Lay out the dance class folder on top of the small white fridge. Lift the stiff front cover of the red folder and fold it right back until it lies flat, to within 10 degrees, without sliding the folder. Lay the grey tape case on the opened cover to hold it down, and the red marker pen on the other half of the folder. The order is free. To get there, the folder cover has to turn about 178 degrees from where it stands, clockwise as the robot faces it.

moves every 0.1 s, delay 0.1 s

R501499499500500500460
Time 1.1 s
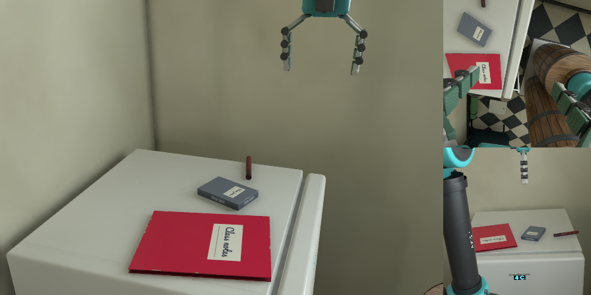C524 R548550450500600500596500471116

R497506505500500500460
R492516515500499500460
R488525523500497500500
R486530529500497500460
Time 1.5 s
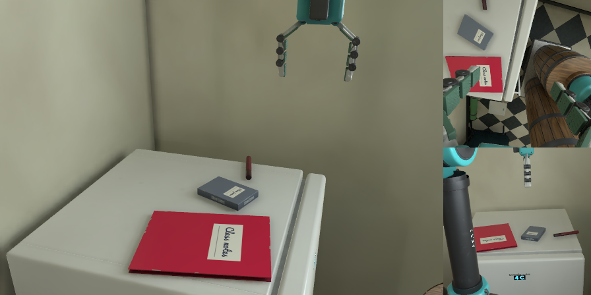C524 R545556455500600500596500472112

R485532532500497500460
R484532532501496500460
R484532532501496500462
R484533532501496500500
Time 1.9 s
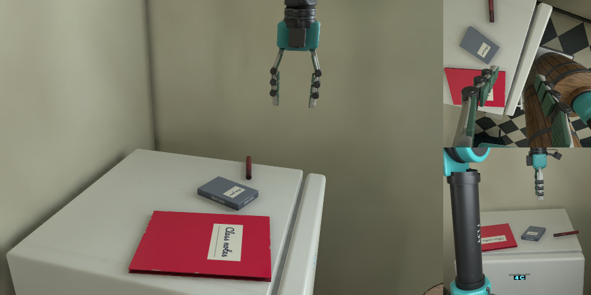C524 R538571469500600500597500478058

R484533532500496501500
R484532532500496501500
R484532532501496500500
R484532532501496500500
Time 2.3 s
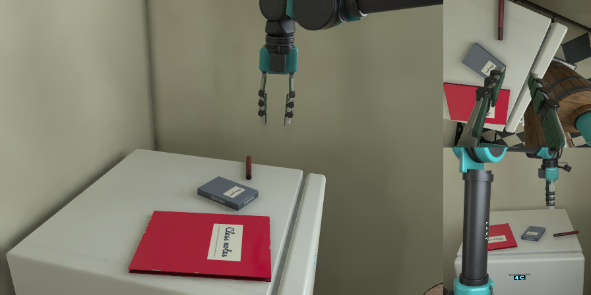C524 R531586484500600499599500484042

R484533531501497500500
R485534531501497500500
R486533530500496501500
R486532528500496501500
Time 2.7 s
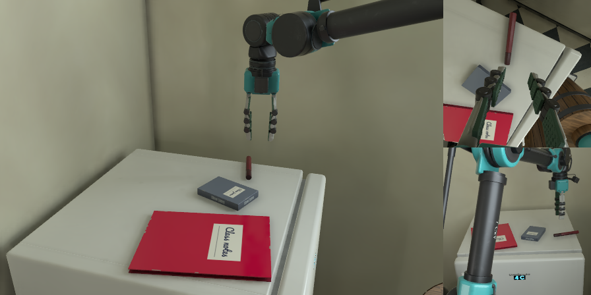C524 R524602499500600500599500489042

R488530523501497500500
R492527517501498500500
R496518510
R499506503
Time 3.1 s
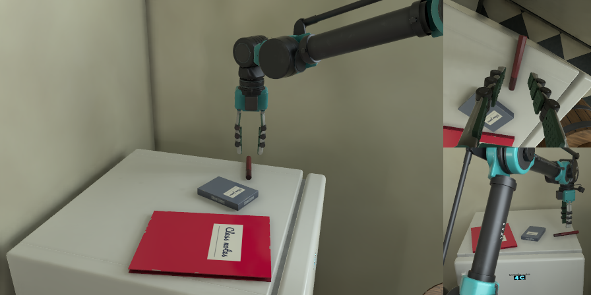C524 R519615508500600500600500493042

hold
R501498499
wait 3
R501497498
R501496498
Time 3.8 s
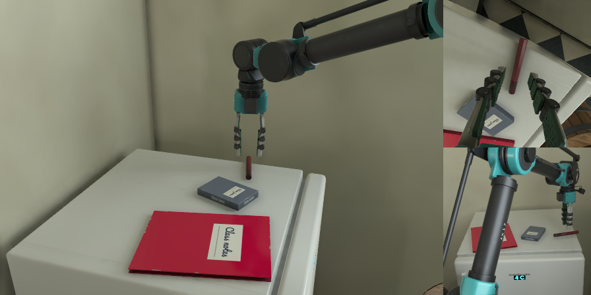C524 R519616509500600500600500493042

R501497499
hold
hold
R500510498
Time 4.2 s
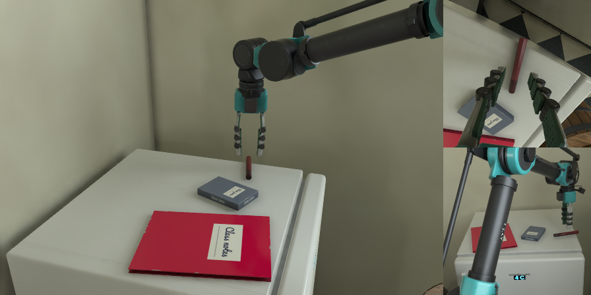C524 R519616509500600500600500493042

R500522497500499500500
R500522498
R501515499
R501510499
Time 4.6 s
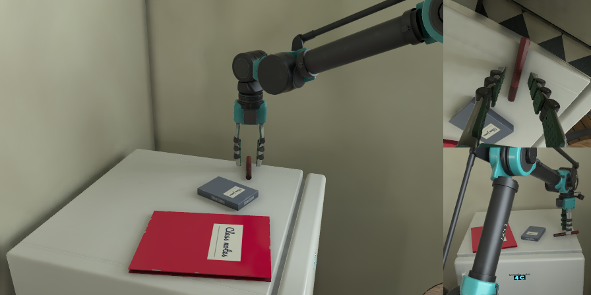C524 R519624508500600500600500494042

R501506499
hold
hold
R500498499500500500467
hold
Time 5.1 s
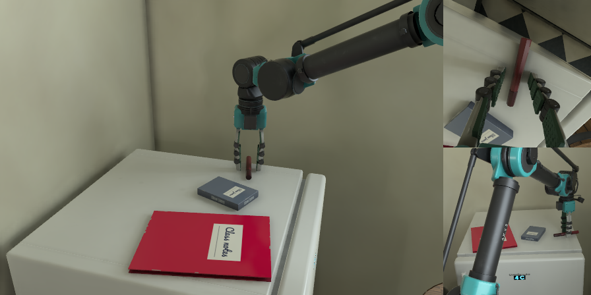C524 R519627508500600500600500494042

hold
hold
hold
hold
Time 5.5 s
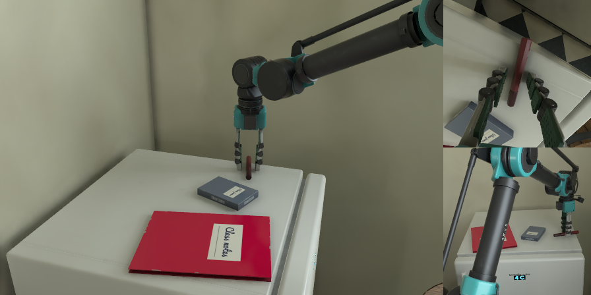C524 R519627508500600500600500494031

hold
hold
hold
hold
R496487495
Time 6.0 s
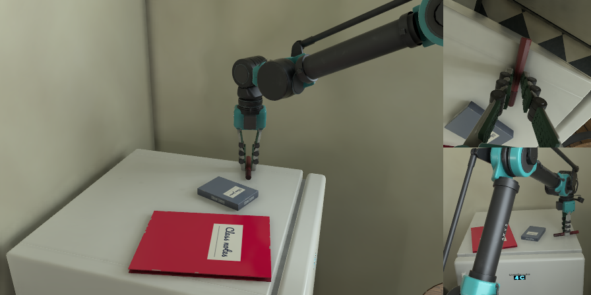C524 R519627508500600500600500494015

R489476490500498500500
R478475483500495500500
R468479477500493500500
R462483473500493500500
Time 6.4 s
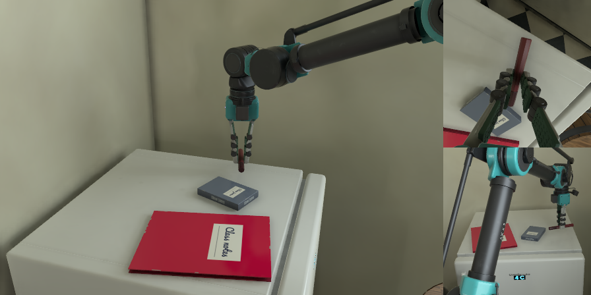C524 R511618503500600500600500499015

R461487470500492501500
R460491470500492501500
R460493470500492501500
R460496470500492501500
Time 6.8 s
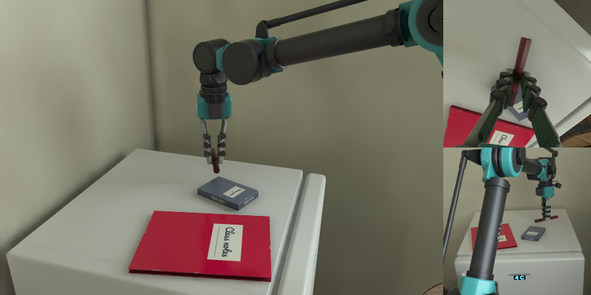C524 R493614490501600500599499511015

R460498470500492501500
R459499470500492501500
R459501470500492501500
R460503470500492500500
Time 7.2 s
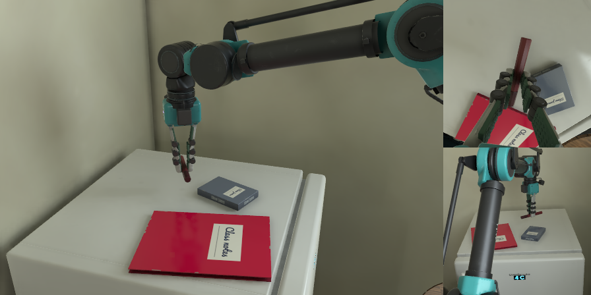C524 R475614477500600500597500524015

R461504470500492500500
R461507471500492501500
R463510472499492501500
R468513476499492501500
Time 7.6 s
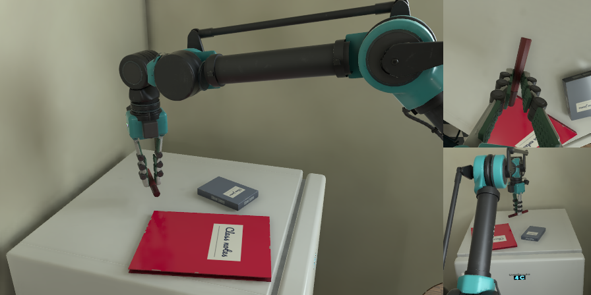C524 R457617464501600500593499536015

R475515481500493501500
R484515487500495501500
R491515493
R496511496500499500500
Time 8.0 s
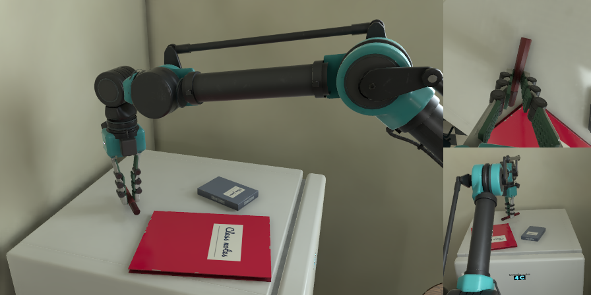C524 R447624457500600500590500544015

R500505498500500500517
hold
R501499500
hold
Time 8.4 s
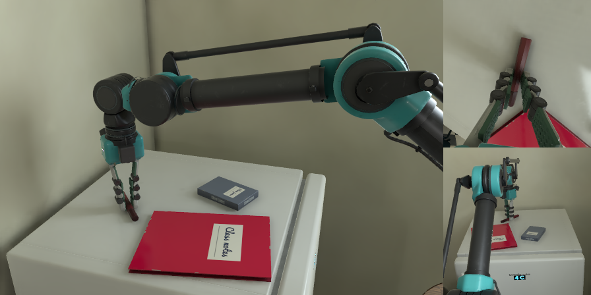C524 R446627457500600500590500544015

hold
R501498499
hold
hold
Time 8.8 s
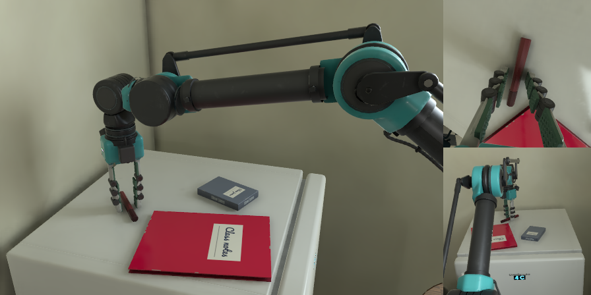C524 R446627457500600500590500544032

hold
R501489499
R503479500500499500540
R513476503500496500540
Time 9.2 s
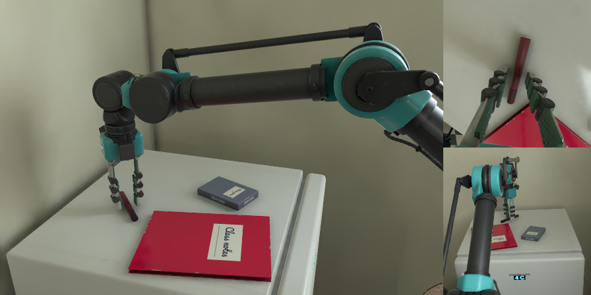C524 R446624457500600500590500544032

R525478506500494500540
R538482509500492500540
R548487512500490500540
R552491514500489500540
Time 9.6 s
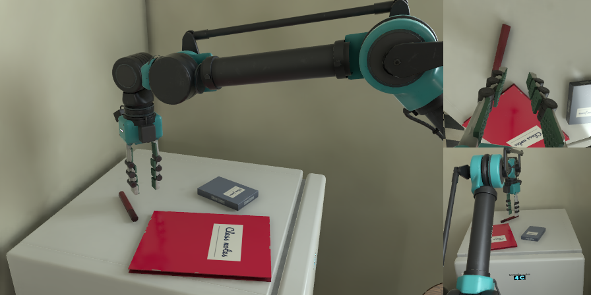C524 R459616460500600500585500553042

R552493513500489500540
R552495513500489499540
R553497514500489499536
R551500513500489499500
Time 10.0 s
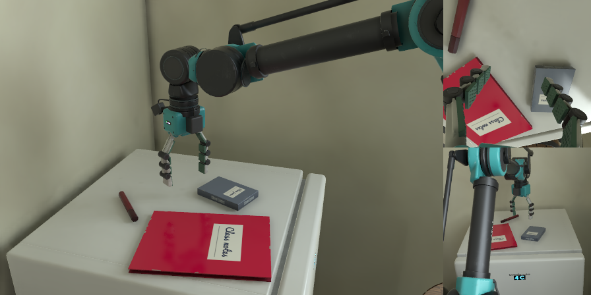C524 R482614466499600500574501567096

R548503512500489499500
R540508510501491499500
R530511508501494499500
R516507504
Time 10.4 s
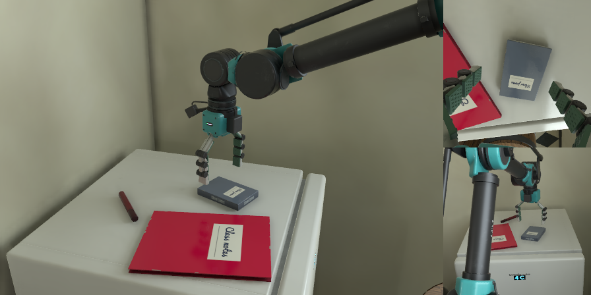C524 R501617471499600500563500578112

hold
R501499499500500500500
hold
R501500499
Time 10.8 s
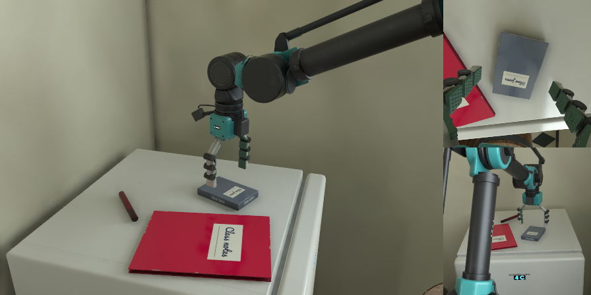C524 R504618472500600500562500578112

R501509499
R501518498
R501518498
R501514499
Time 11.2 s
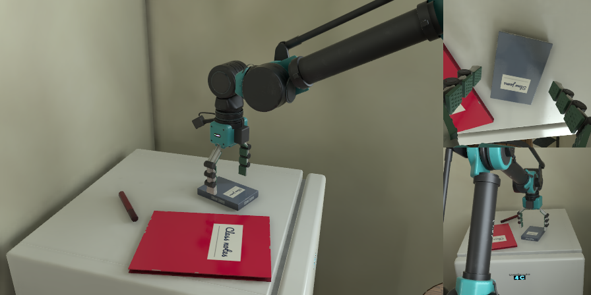C524 R504624472500600500562500578112

R500509500
R500505500
R501501499
hold
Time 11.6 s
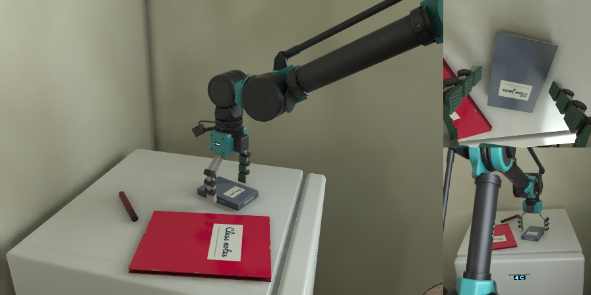C524 R504628472500600500562500578112

R501498499500500500464
hold
hold
hold
hold
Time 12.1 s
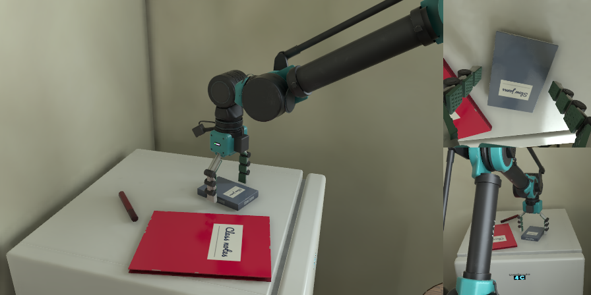C524 R504628472500600500562500578109

hold
hold
hold
hold
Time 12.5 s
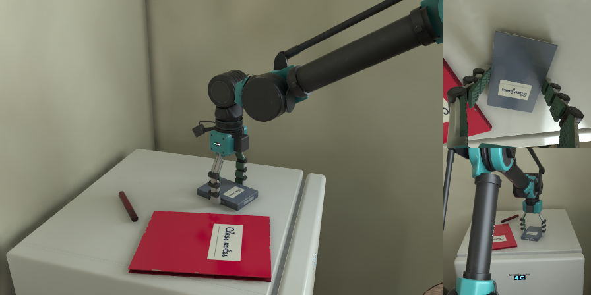C524 R504628472500600500562500578084

hold
R495487496
R487476491500498500500
R476474483500496500500
R466477476500495500500
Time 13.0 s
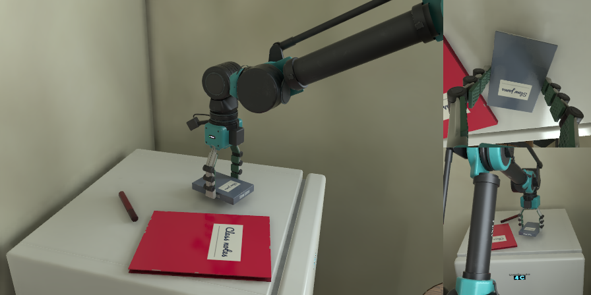C524 R500622469500600500560500580084

R460482473500494500500
R458487471500494501500
R457492471500494501500
R457495470500494501500
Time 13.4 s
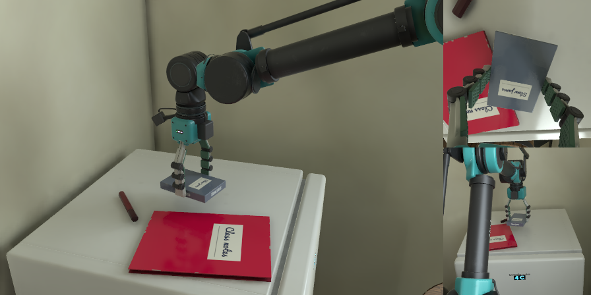C524 R482615457501600500553500585084

R457497470500494501500
R457499471500494501500
R457502471500494501500
R457504471500494501500
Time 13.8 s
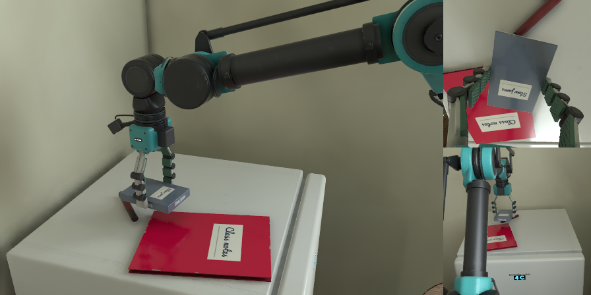C524 R462615445501600500545499589084

R458507471500494501500
R460510473499494501500
R465513477499494501500
R472516481500495501500
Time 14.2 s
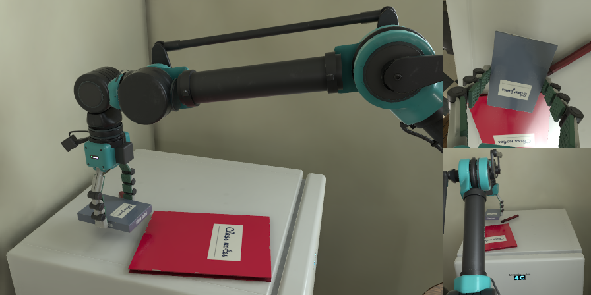C524 R443619433501600500536500593084

R482517487500496501500
R491516492
R497511497500499500500
R499505499500499500516
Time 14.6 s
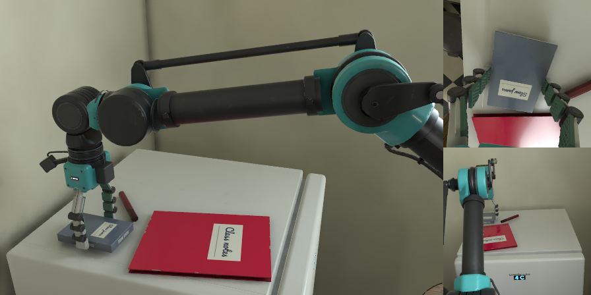C524 R436627428500600500532500595084

R501501500
hold
hold
hold
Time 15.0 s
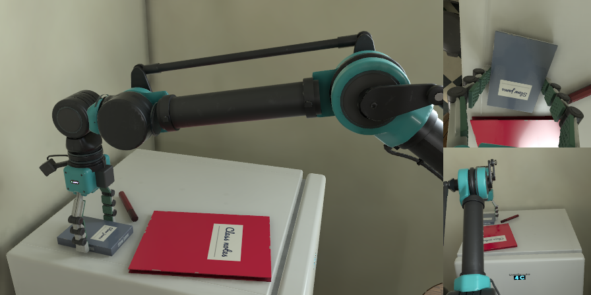C524 R436628428500600500531500595086

hold
hold
hold
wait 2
R500489499
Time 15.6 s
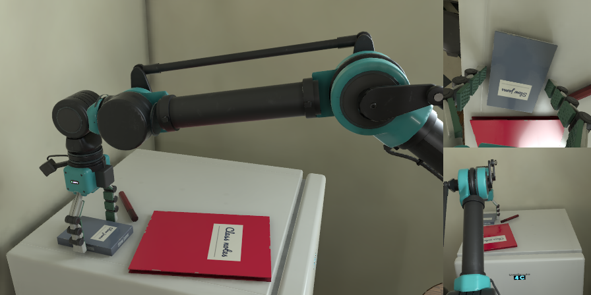C524 R436628428500600500531500595100

R502479498501500500460
R509474495503499501460
R517473490506497501460
R528476483509496501500
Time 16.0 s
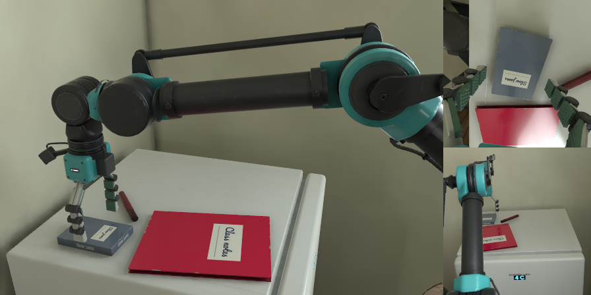C524 R438620426499600503530498595099

R536481477511495501460
R541486475512494501460
R543489474512494501468
R544493474512494501500
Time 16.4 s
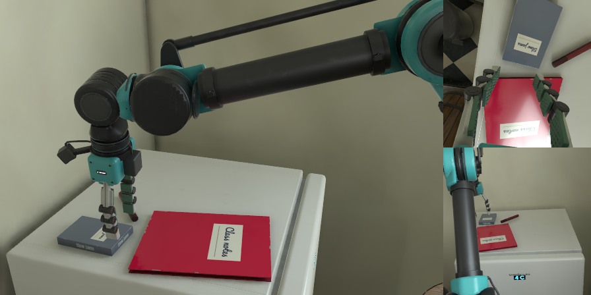C524 R454613416496598519522482596060

R544496474512494501500
R543499474512495501500
R542502474512495500500
R539506476511494500500
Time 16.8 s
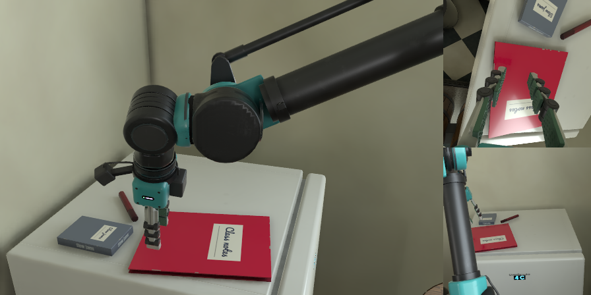C524 R473612405491593537514465592040

R534510479511494501500
R525514485509496500500
R515515490506498500500
R507510496
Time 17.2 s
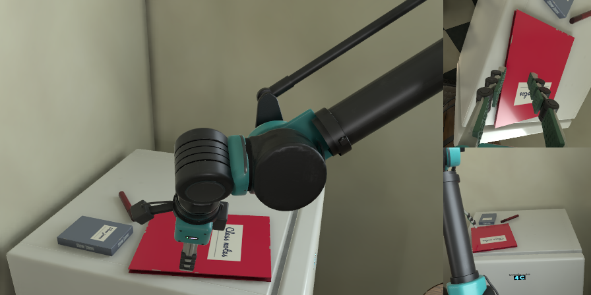C524 R486617397487586550508451587040

hold
R501499500500500499500
hold
hold
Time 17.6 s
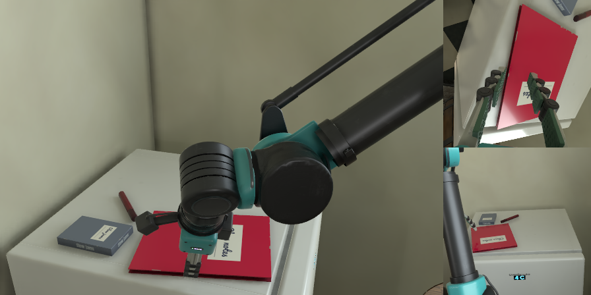C524 R487619397487585551507450586040

R501500501
R501502502
R501503503
R501503503
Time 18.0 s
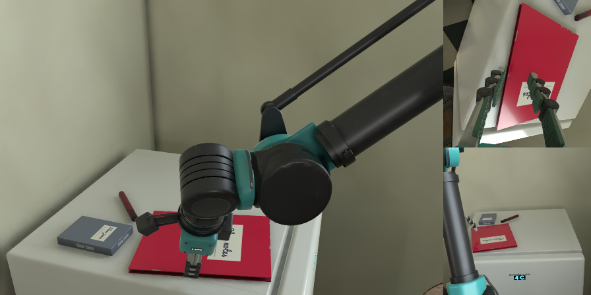C524 R488620397487585551507450586040

R501503503
R501504501
R500505500
R500504499
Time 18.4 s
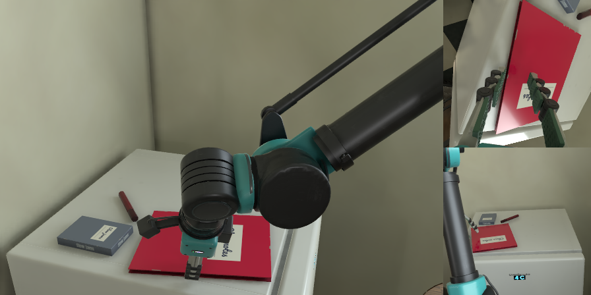C524 R488623399487585551507450586040

R501504499
R501504499
R501504500
R501498500
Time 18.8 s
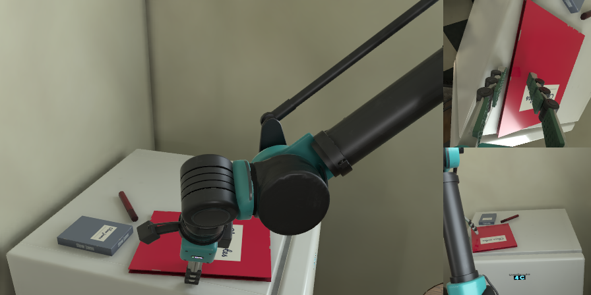C524 R488625398487585550507450586040

hold
hold
R501499500
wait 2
R501499504502499502500
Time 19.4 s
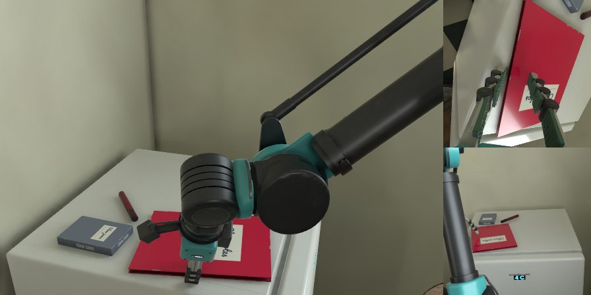C524 R488624398487585550507450586040

R502499507504499503500
R502499506505499503500
R501499503506498502500
R501499501508497503500
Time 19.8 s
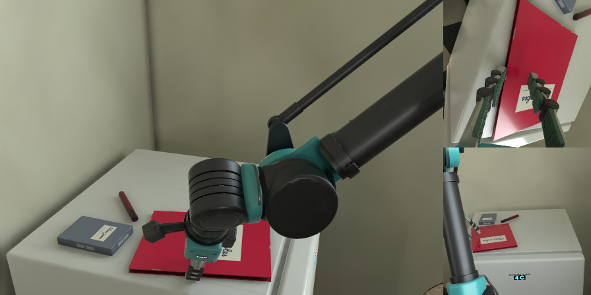C524 R488624401483582555508446584040

R502499499510496504500
R502498498511496505500
R502498498512496505500
R502499498512496504500
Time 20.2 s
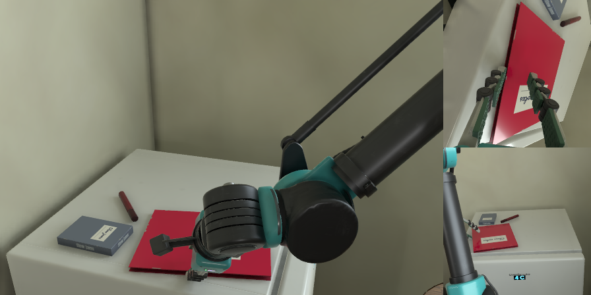C524 R488623400475572565507434575040

R502499497511495503500
R502498497511495503500
R502498498511495503500
R502499498511495503500
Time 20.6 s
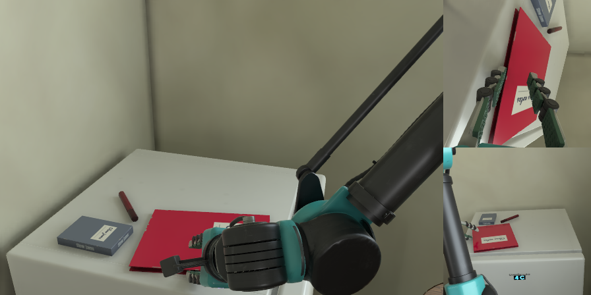C524 R489623399466558574506423563040

R502499498510495503500
R502496499506497502500
R501493501
R501491501
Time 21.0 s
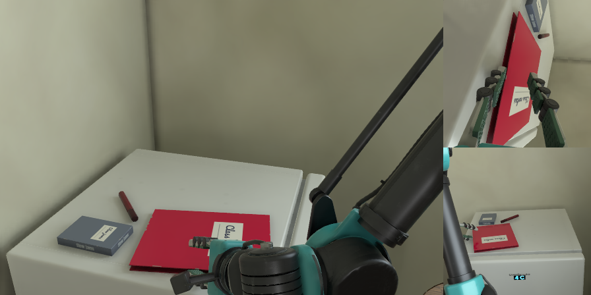C524 R489622399459548578505416554040

R501490501
R501489501
R501489501
R501492501
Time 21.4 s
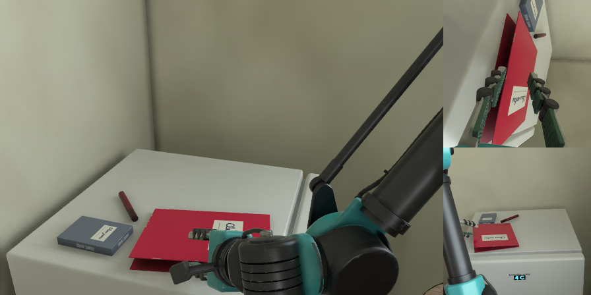C524 R489618399460548578505416555040

hold
hold
R501499499
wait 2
R501502503
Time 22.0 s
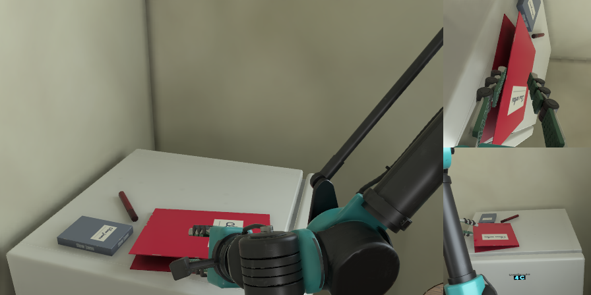C524 R489617400460548578505416554040

R502505507
R502507510
R502505511500500500483
R501495508501500500500
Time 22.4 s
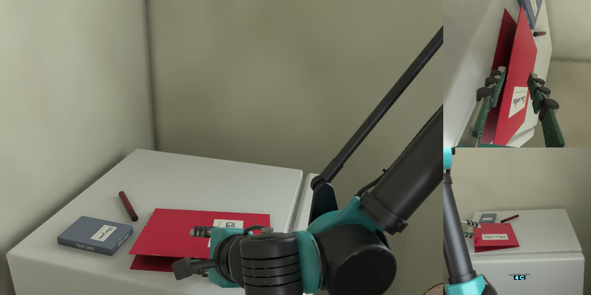C524 R490620403460548578505416554040

R501484502503500500474
R501478500505500500500
R501477501505500499500
R501478502505500499500
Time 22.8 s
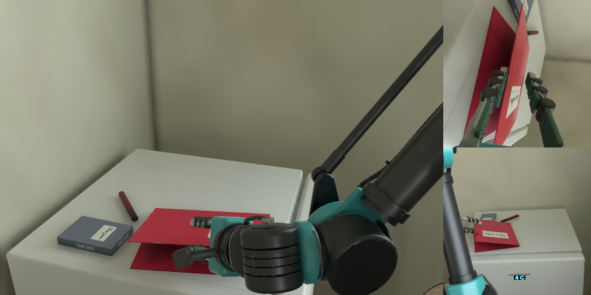C524 R490614405460544580505414550027

R501482503505500500500
R500489502
hold
R501498500
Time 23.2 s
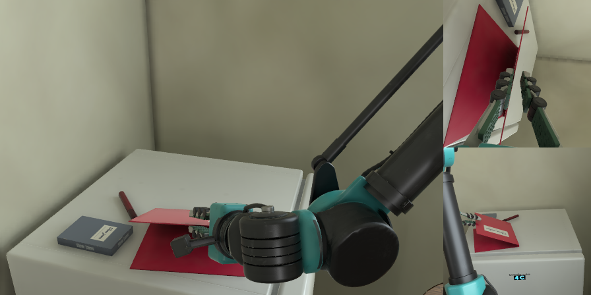C524 R489608406460541582504411546014

R501498500501500501486
hold
R501499499500500500500
hold
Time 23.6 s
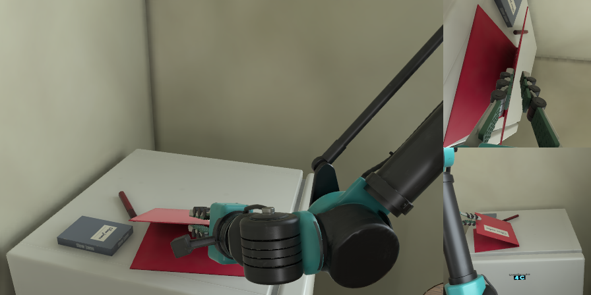C524 R489608406460540582504411545010

hold
hold
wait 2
R502487504495500501500
R502475510489500501500
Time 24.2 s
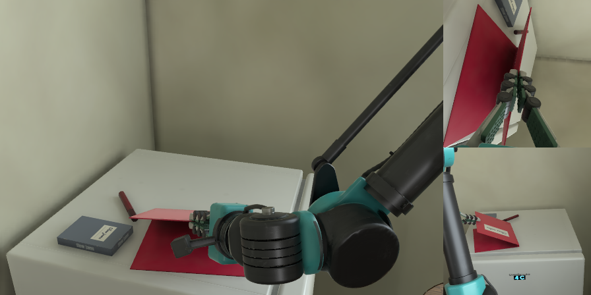C524 R490608406460540582504411545001

R503469516483500501500
R502466521480500502500
R503467526478500503500
R504469530477500503500
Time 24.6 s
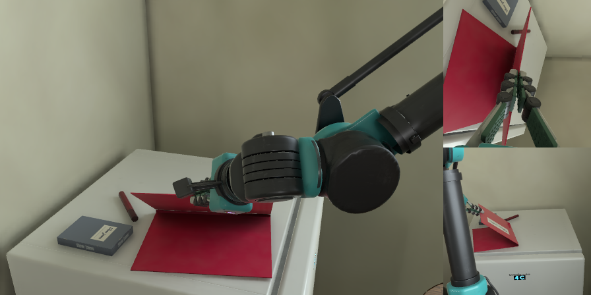C524 R490596413460559570506425566001

R504472533477499503500
R504475535477500503500
R504479537477500503500
R505483538477500502500
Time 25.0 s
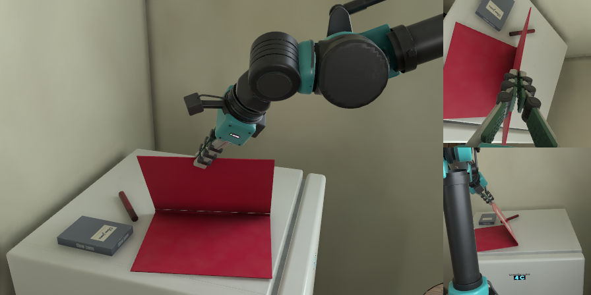C524 R491584427457579544508455589001

R504487539476500502500
R504491540476500502500
R504495541476500503500
R504498541476501503500
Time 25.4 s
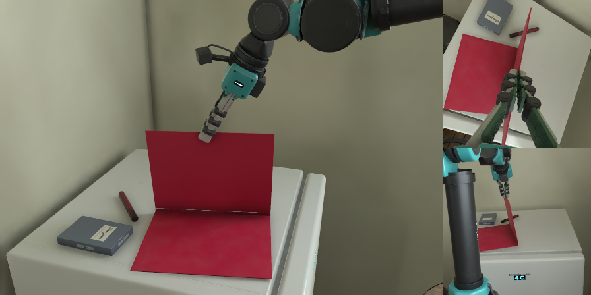C524 R493579445454588512509492599001

R504503541476500502500
R504508540476500502500
R504512539476500502500
R505515537476500502500
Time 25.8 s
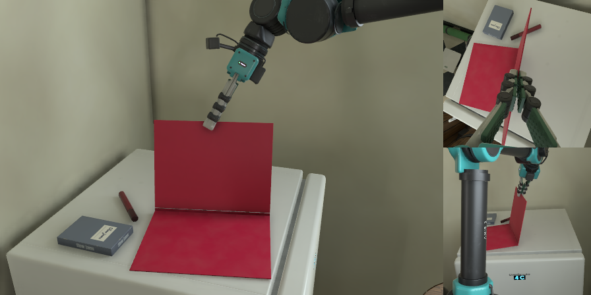C524 R495580463450584479509529595001

R504518532479500501500
R503518526482500501500
R502515517487500501500
R502511510492500500514
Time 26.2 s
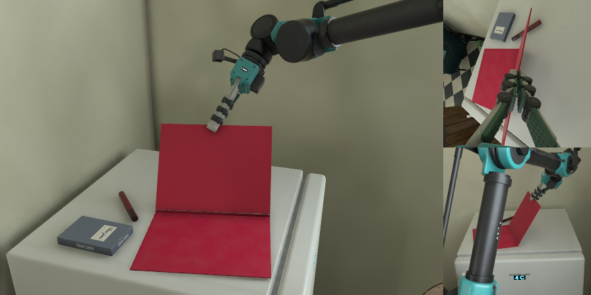C524 R496588478448571453507559581001

R501505503
hold
R501499498500500500500
hold
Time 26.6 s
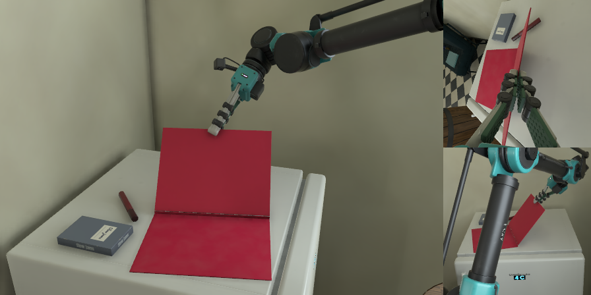C524 R496591481448568448507564576003

hold
hold
hold
R501503505503499499525
R502508511506499498500
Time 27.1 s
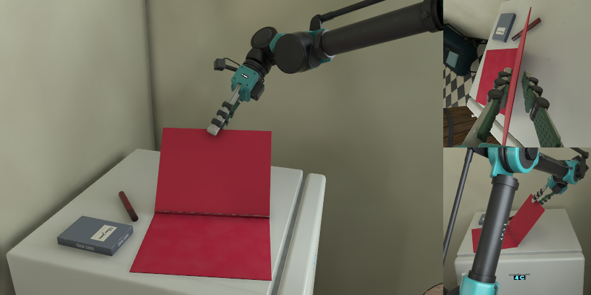C524 R496592481448567448507565576020

R502513516509498496500
R501518520511496493500
R500523521513495491500
R501526521514495490500
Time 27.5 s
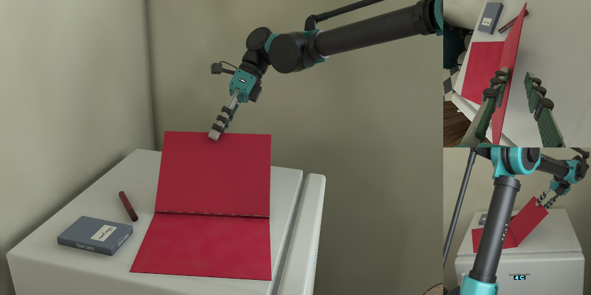C524 R497598488455577455508554584035

R501526519515496489500
R500526516516497489500
R500524511516497489500
R500521507516497489500
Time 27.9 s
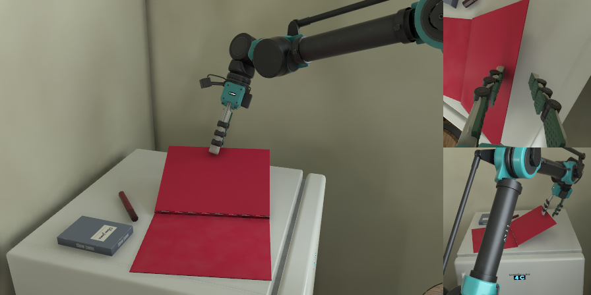C524 R497610497471591470509533594045

R501518503516498489500
R503515500516499490500
R504511498515500490500
R504508497513500490500
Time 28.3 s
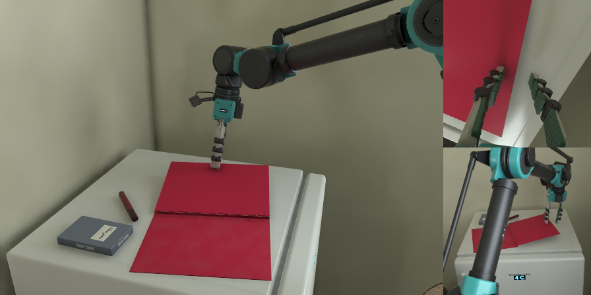C524 R497620499487599492509509599045

R503504497510500491500
R503501498507500494500
R502500499504500497500
R501499499
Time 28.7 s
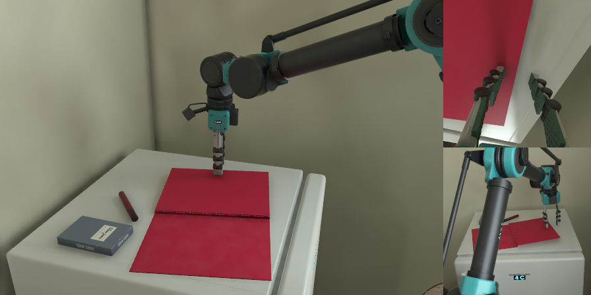C524 R498622499499600507509493599045

hold
hold
R493488493500506500497
R483478485500512500500
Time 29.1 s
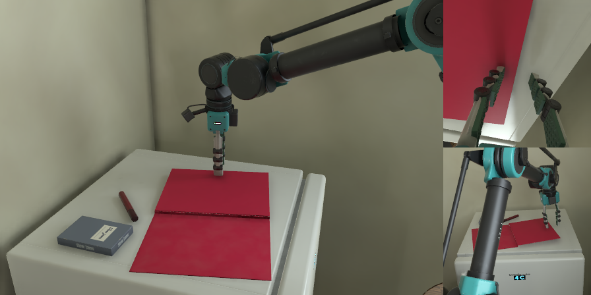C524 R498623499500600508509492599045

R473478477499516501500
R467483472498520501500
R463487469498522501500
R461491468499522502500
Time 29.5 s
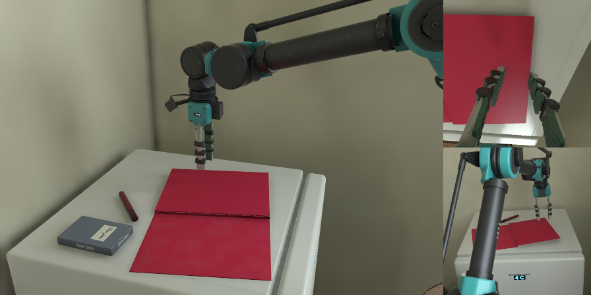C524 R487614490502600507533493594042

R461493467499521502500
R460495467498521502500
R461497468498522502500
R461499468498522502500
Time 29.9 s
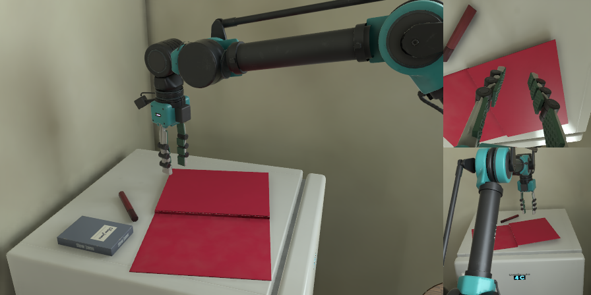C524 R469612476502600504562496578042

R462501469498522502500
R465504471498521502500
R471508476499516501500
R478511482499511501500
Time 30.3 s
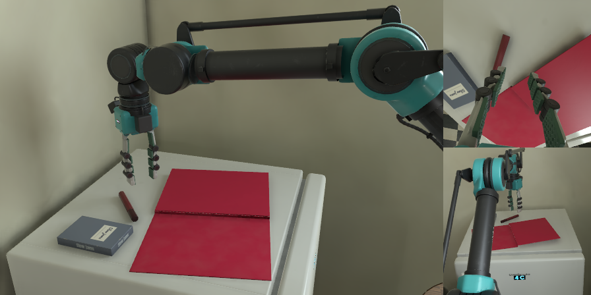C524 R452613462501600501585499553042

R489507490
R497501496500501501500
hold
hold
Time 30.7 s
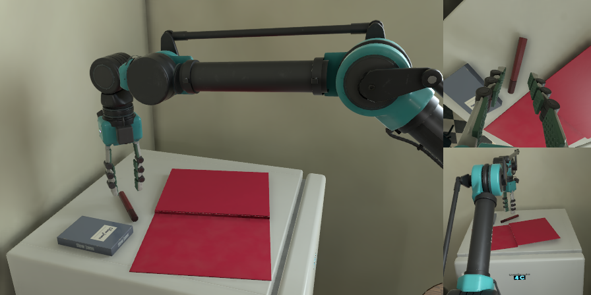C524 R446616457500600500590500544042

R502510499500501500500
R502521499
R501522499
R500516500
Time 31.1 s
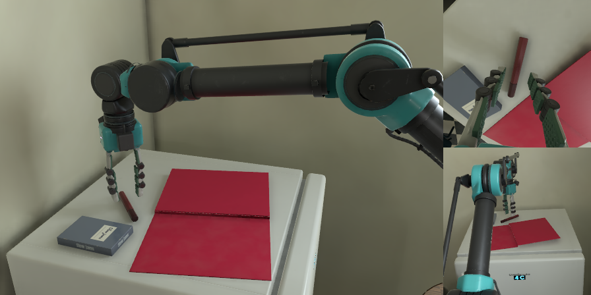C524 R446621457500600500590500543042

R501510500
R501506499
hold
hold
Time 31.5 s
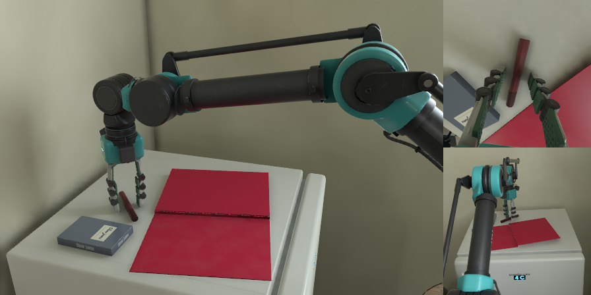C524 R446627457500600500590500543042

R501498499500500500467
hold
hold
R501499500
hold
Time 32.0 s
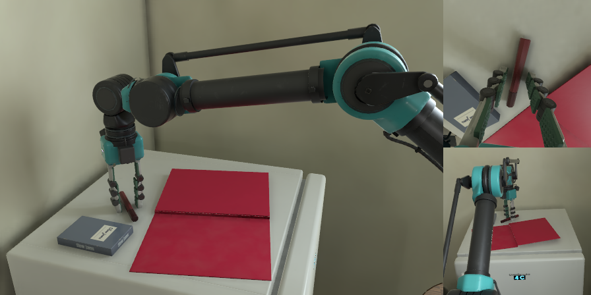C524 R446627457500600500590500543029

hold
hold
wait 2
R500498499500500500504
hold
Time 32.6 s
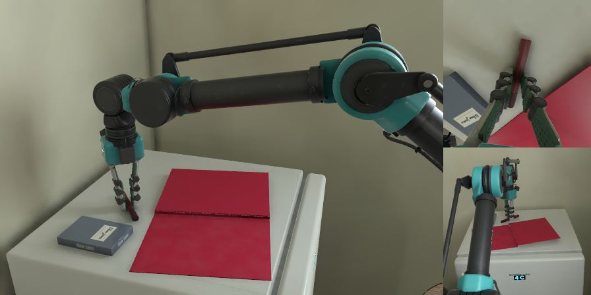C524 R446627457500600500590500543014

hold
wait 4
R506486496500503500500
R513475490500505500500
R525473482500508501500
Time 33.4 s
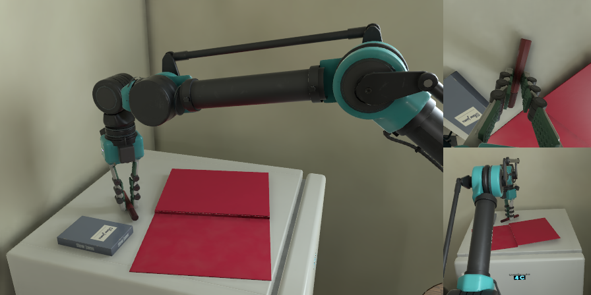C524 R447625457501600500591499542015

R534477475500511500500
R540483471500512500500
R542489469500512499500
R543495468500511499500
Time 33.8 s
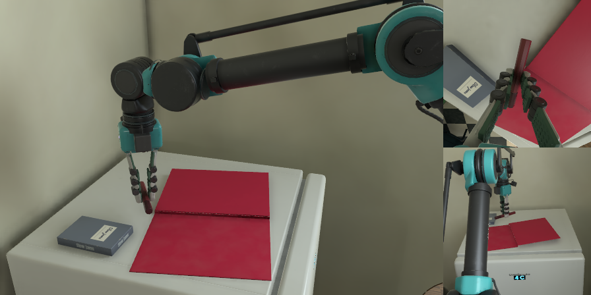C524 R460616447499600501596501528015

R543499468499511499500
R543503470499512499500
R541507471500512499500
R535512474500512499500
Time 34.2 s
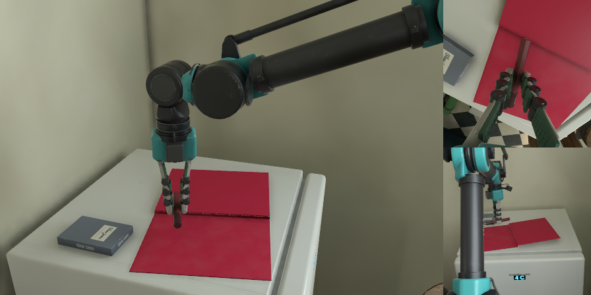C524 R479616433500600500599500510015

R528515479499511500500
R519517486499509500500
R510517492500506499500
R504512496500503499500
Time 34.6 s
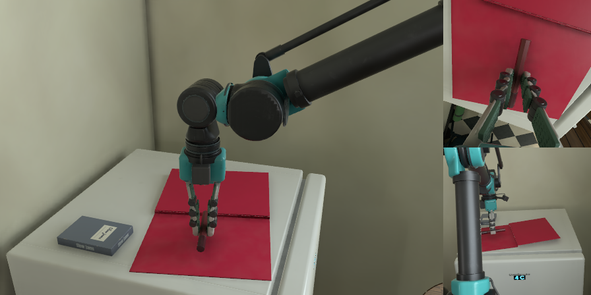C524 R492623424499600500600501494015

R502506498500501500517
hold
hold
hold
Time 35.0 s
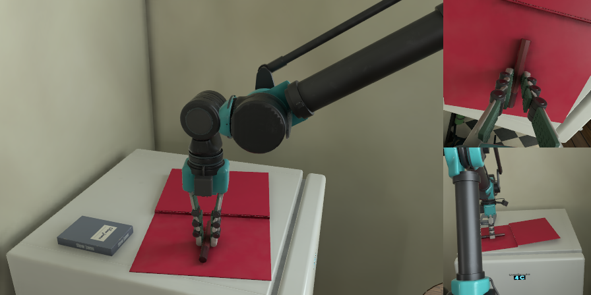C524 R493627423500600501600500491015

hold
hold
hold
hold
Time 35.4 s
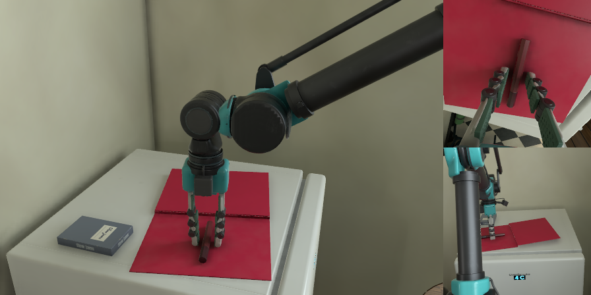C524 R493627423500600500600500491032

R500489500
R499480500500499500540
R491479500500493500540
R481482501500485500540
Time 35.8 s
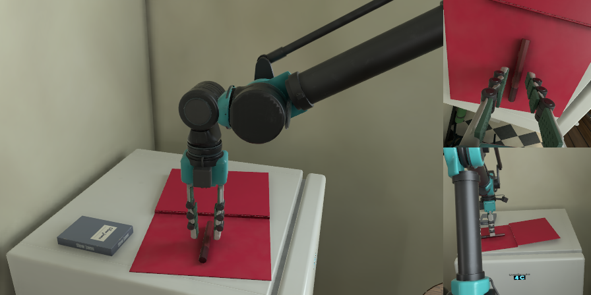C524 R492621423500600500600500493032

R470486502500478500540
R463489503500474500540
R459491503500472500540
R458493503500471501540
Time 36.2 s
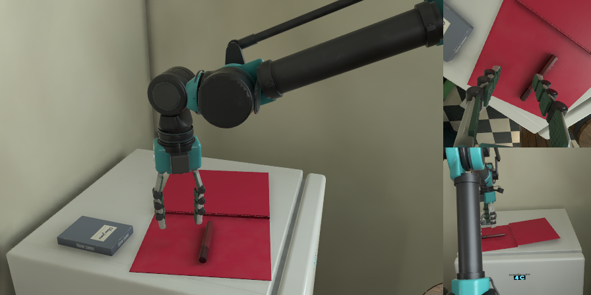C524 R477616424501600500596499528065

R457495503500472501540
R457497503500472501500
R457499503500471501500
R458500503500471501500
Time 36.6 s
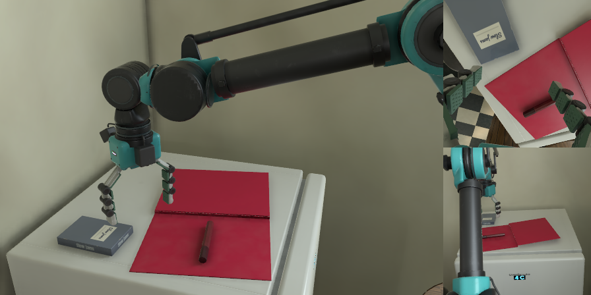C524 R458614426501600500575500567112

R460501502500472501500
R463503502500473501500
R470508502500479501500
R478511502501486501500
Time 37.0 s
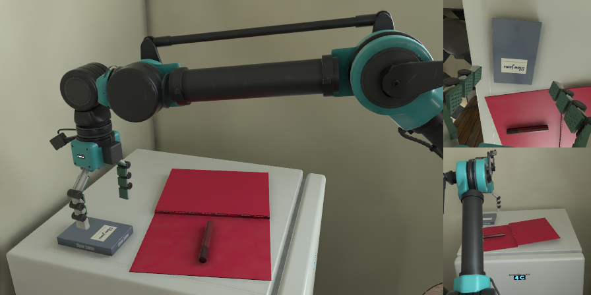C524 R442615427501600500544500590111

R489506501501493501500
R497501500500498501500
hold
hold
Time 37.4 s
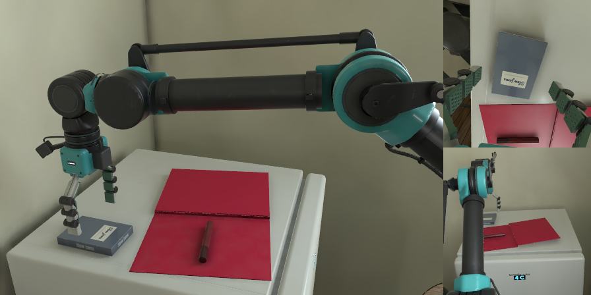C524 R436619428500600500531500595111

R500509500
R500519500500499500500
R500519500
R501514500
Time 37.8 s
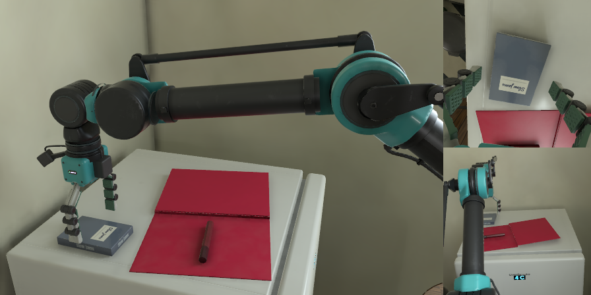C524 R435625428500600500531500595111

R501509499
R501505499
hold
hold
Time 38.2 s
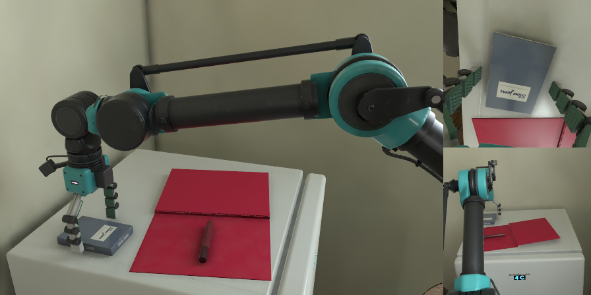C524 R435629428500600500531500595111

R500498500500500501464
hold
hold
hold
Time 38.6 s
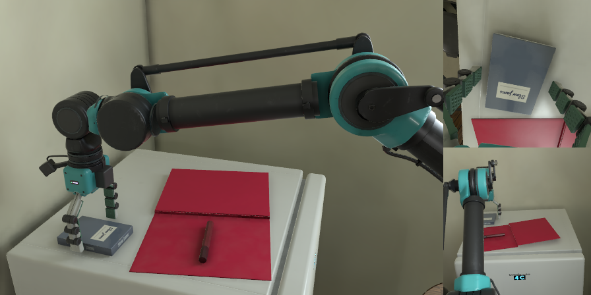C524 R435629428499600500531500595109

hold
hold
hold
hold
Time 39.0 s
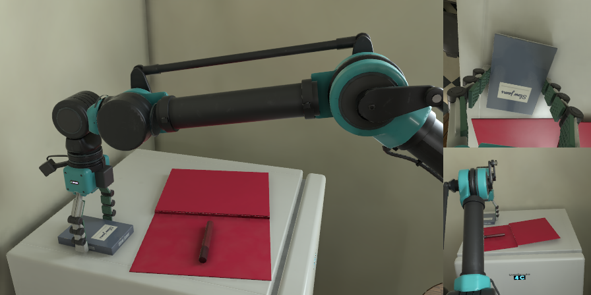C524 R435629428499600500531500595084

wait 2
R506487503
R513476508500499500500
R523473516500498500500
R531476522500497500500
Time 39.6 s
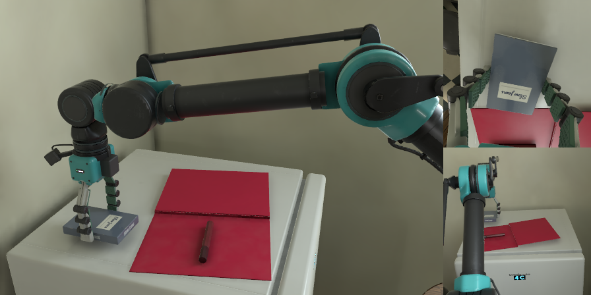C524 R439622431499600500530500595084

R537481526499496500500
R540486529499496499500
R540490530499496499500
R540493530500496500500
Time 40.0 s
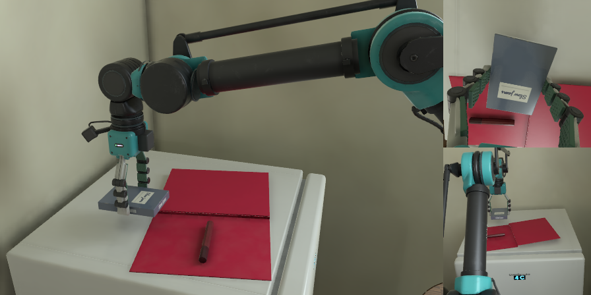C524 R455616443499600498524502597084

R541495530500497500500
R542497530500497499500
R541500530500496499500
R540503529500496500500
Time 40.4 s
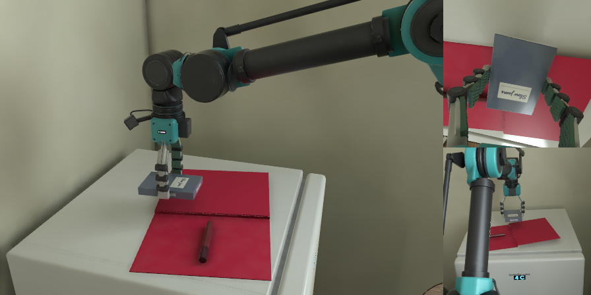C524 R474615457499600498518502598084

R539506528500496500500
R538509527500496499500
R533512524499497499500
R526514519499497500500
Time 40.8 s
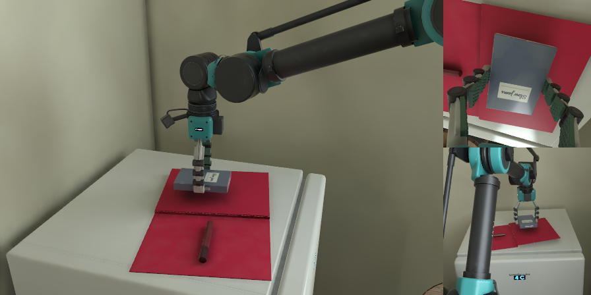C524 R491619470499600497512503599084

R517516512500497500500
R509515506
R504510502
R502505500500500499516
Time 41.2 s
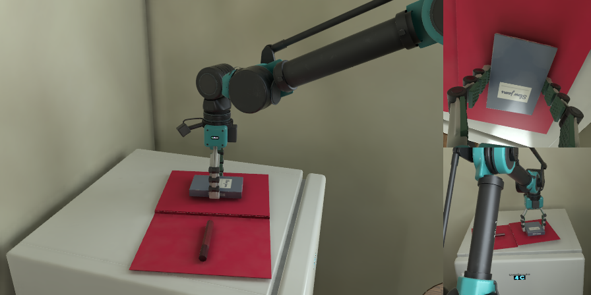C524 R497626474499600496509504599084

R501502499
hold
hold
hold
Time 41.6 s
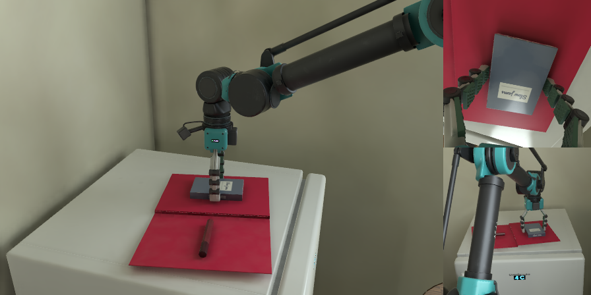C524 R497627475500600496509504599098

hold
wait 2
R501488500
R501477500
R501469499
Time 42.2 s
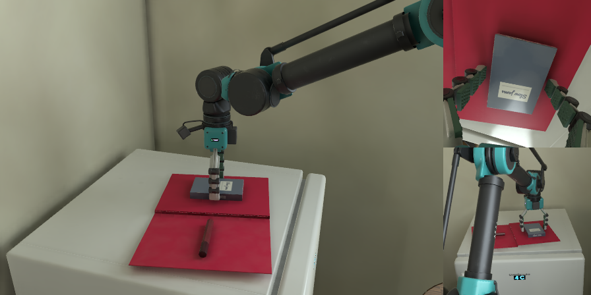C524 R497626475500600496509504599100

R500462499
R500455499
R501452499
R501454499
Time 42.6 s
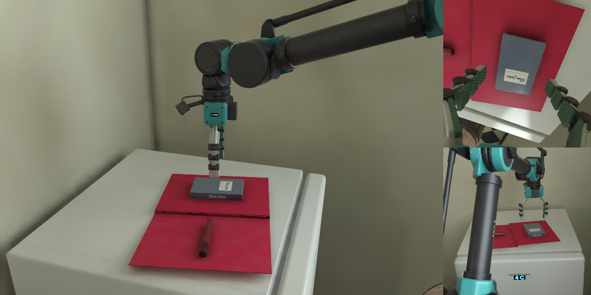C524 R497609475500600496509504599100

R501459499
R501469499
R501479499
R500489499
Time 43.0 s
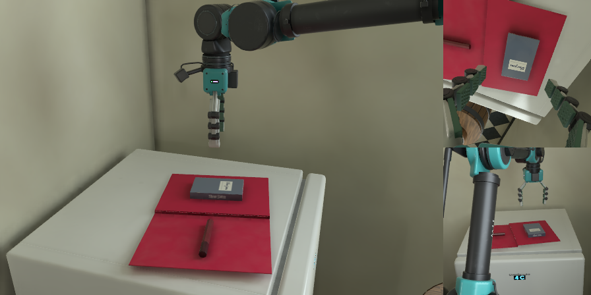C524 R497592475500600496509504599100

hold
hold
hold
hold
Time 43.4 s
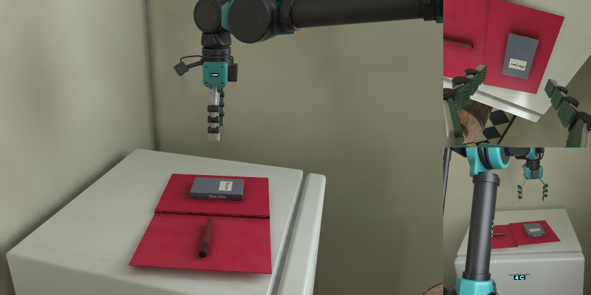C524 R497590474500600496509504599100

hold
hold
hold
hold
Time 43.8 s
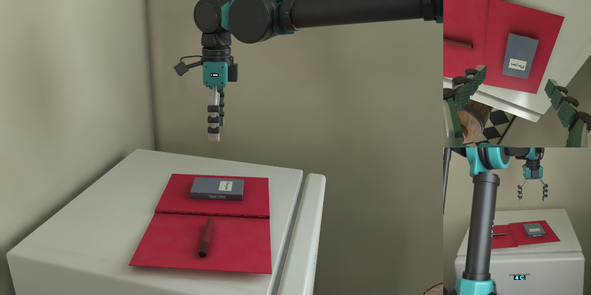C524 R497590474500600496509504599100

hold
hold
hold
hold
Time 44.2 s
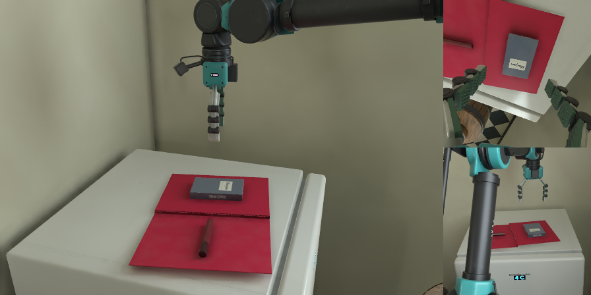C524 R497590474500600496509504599100

done
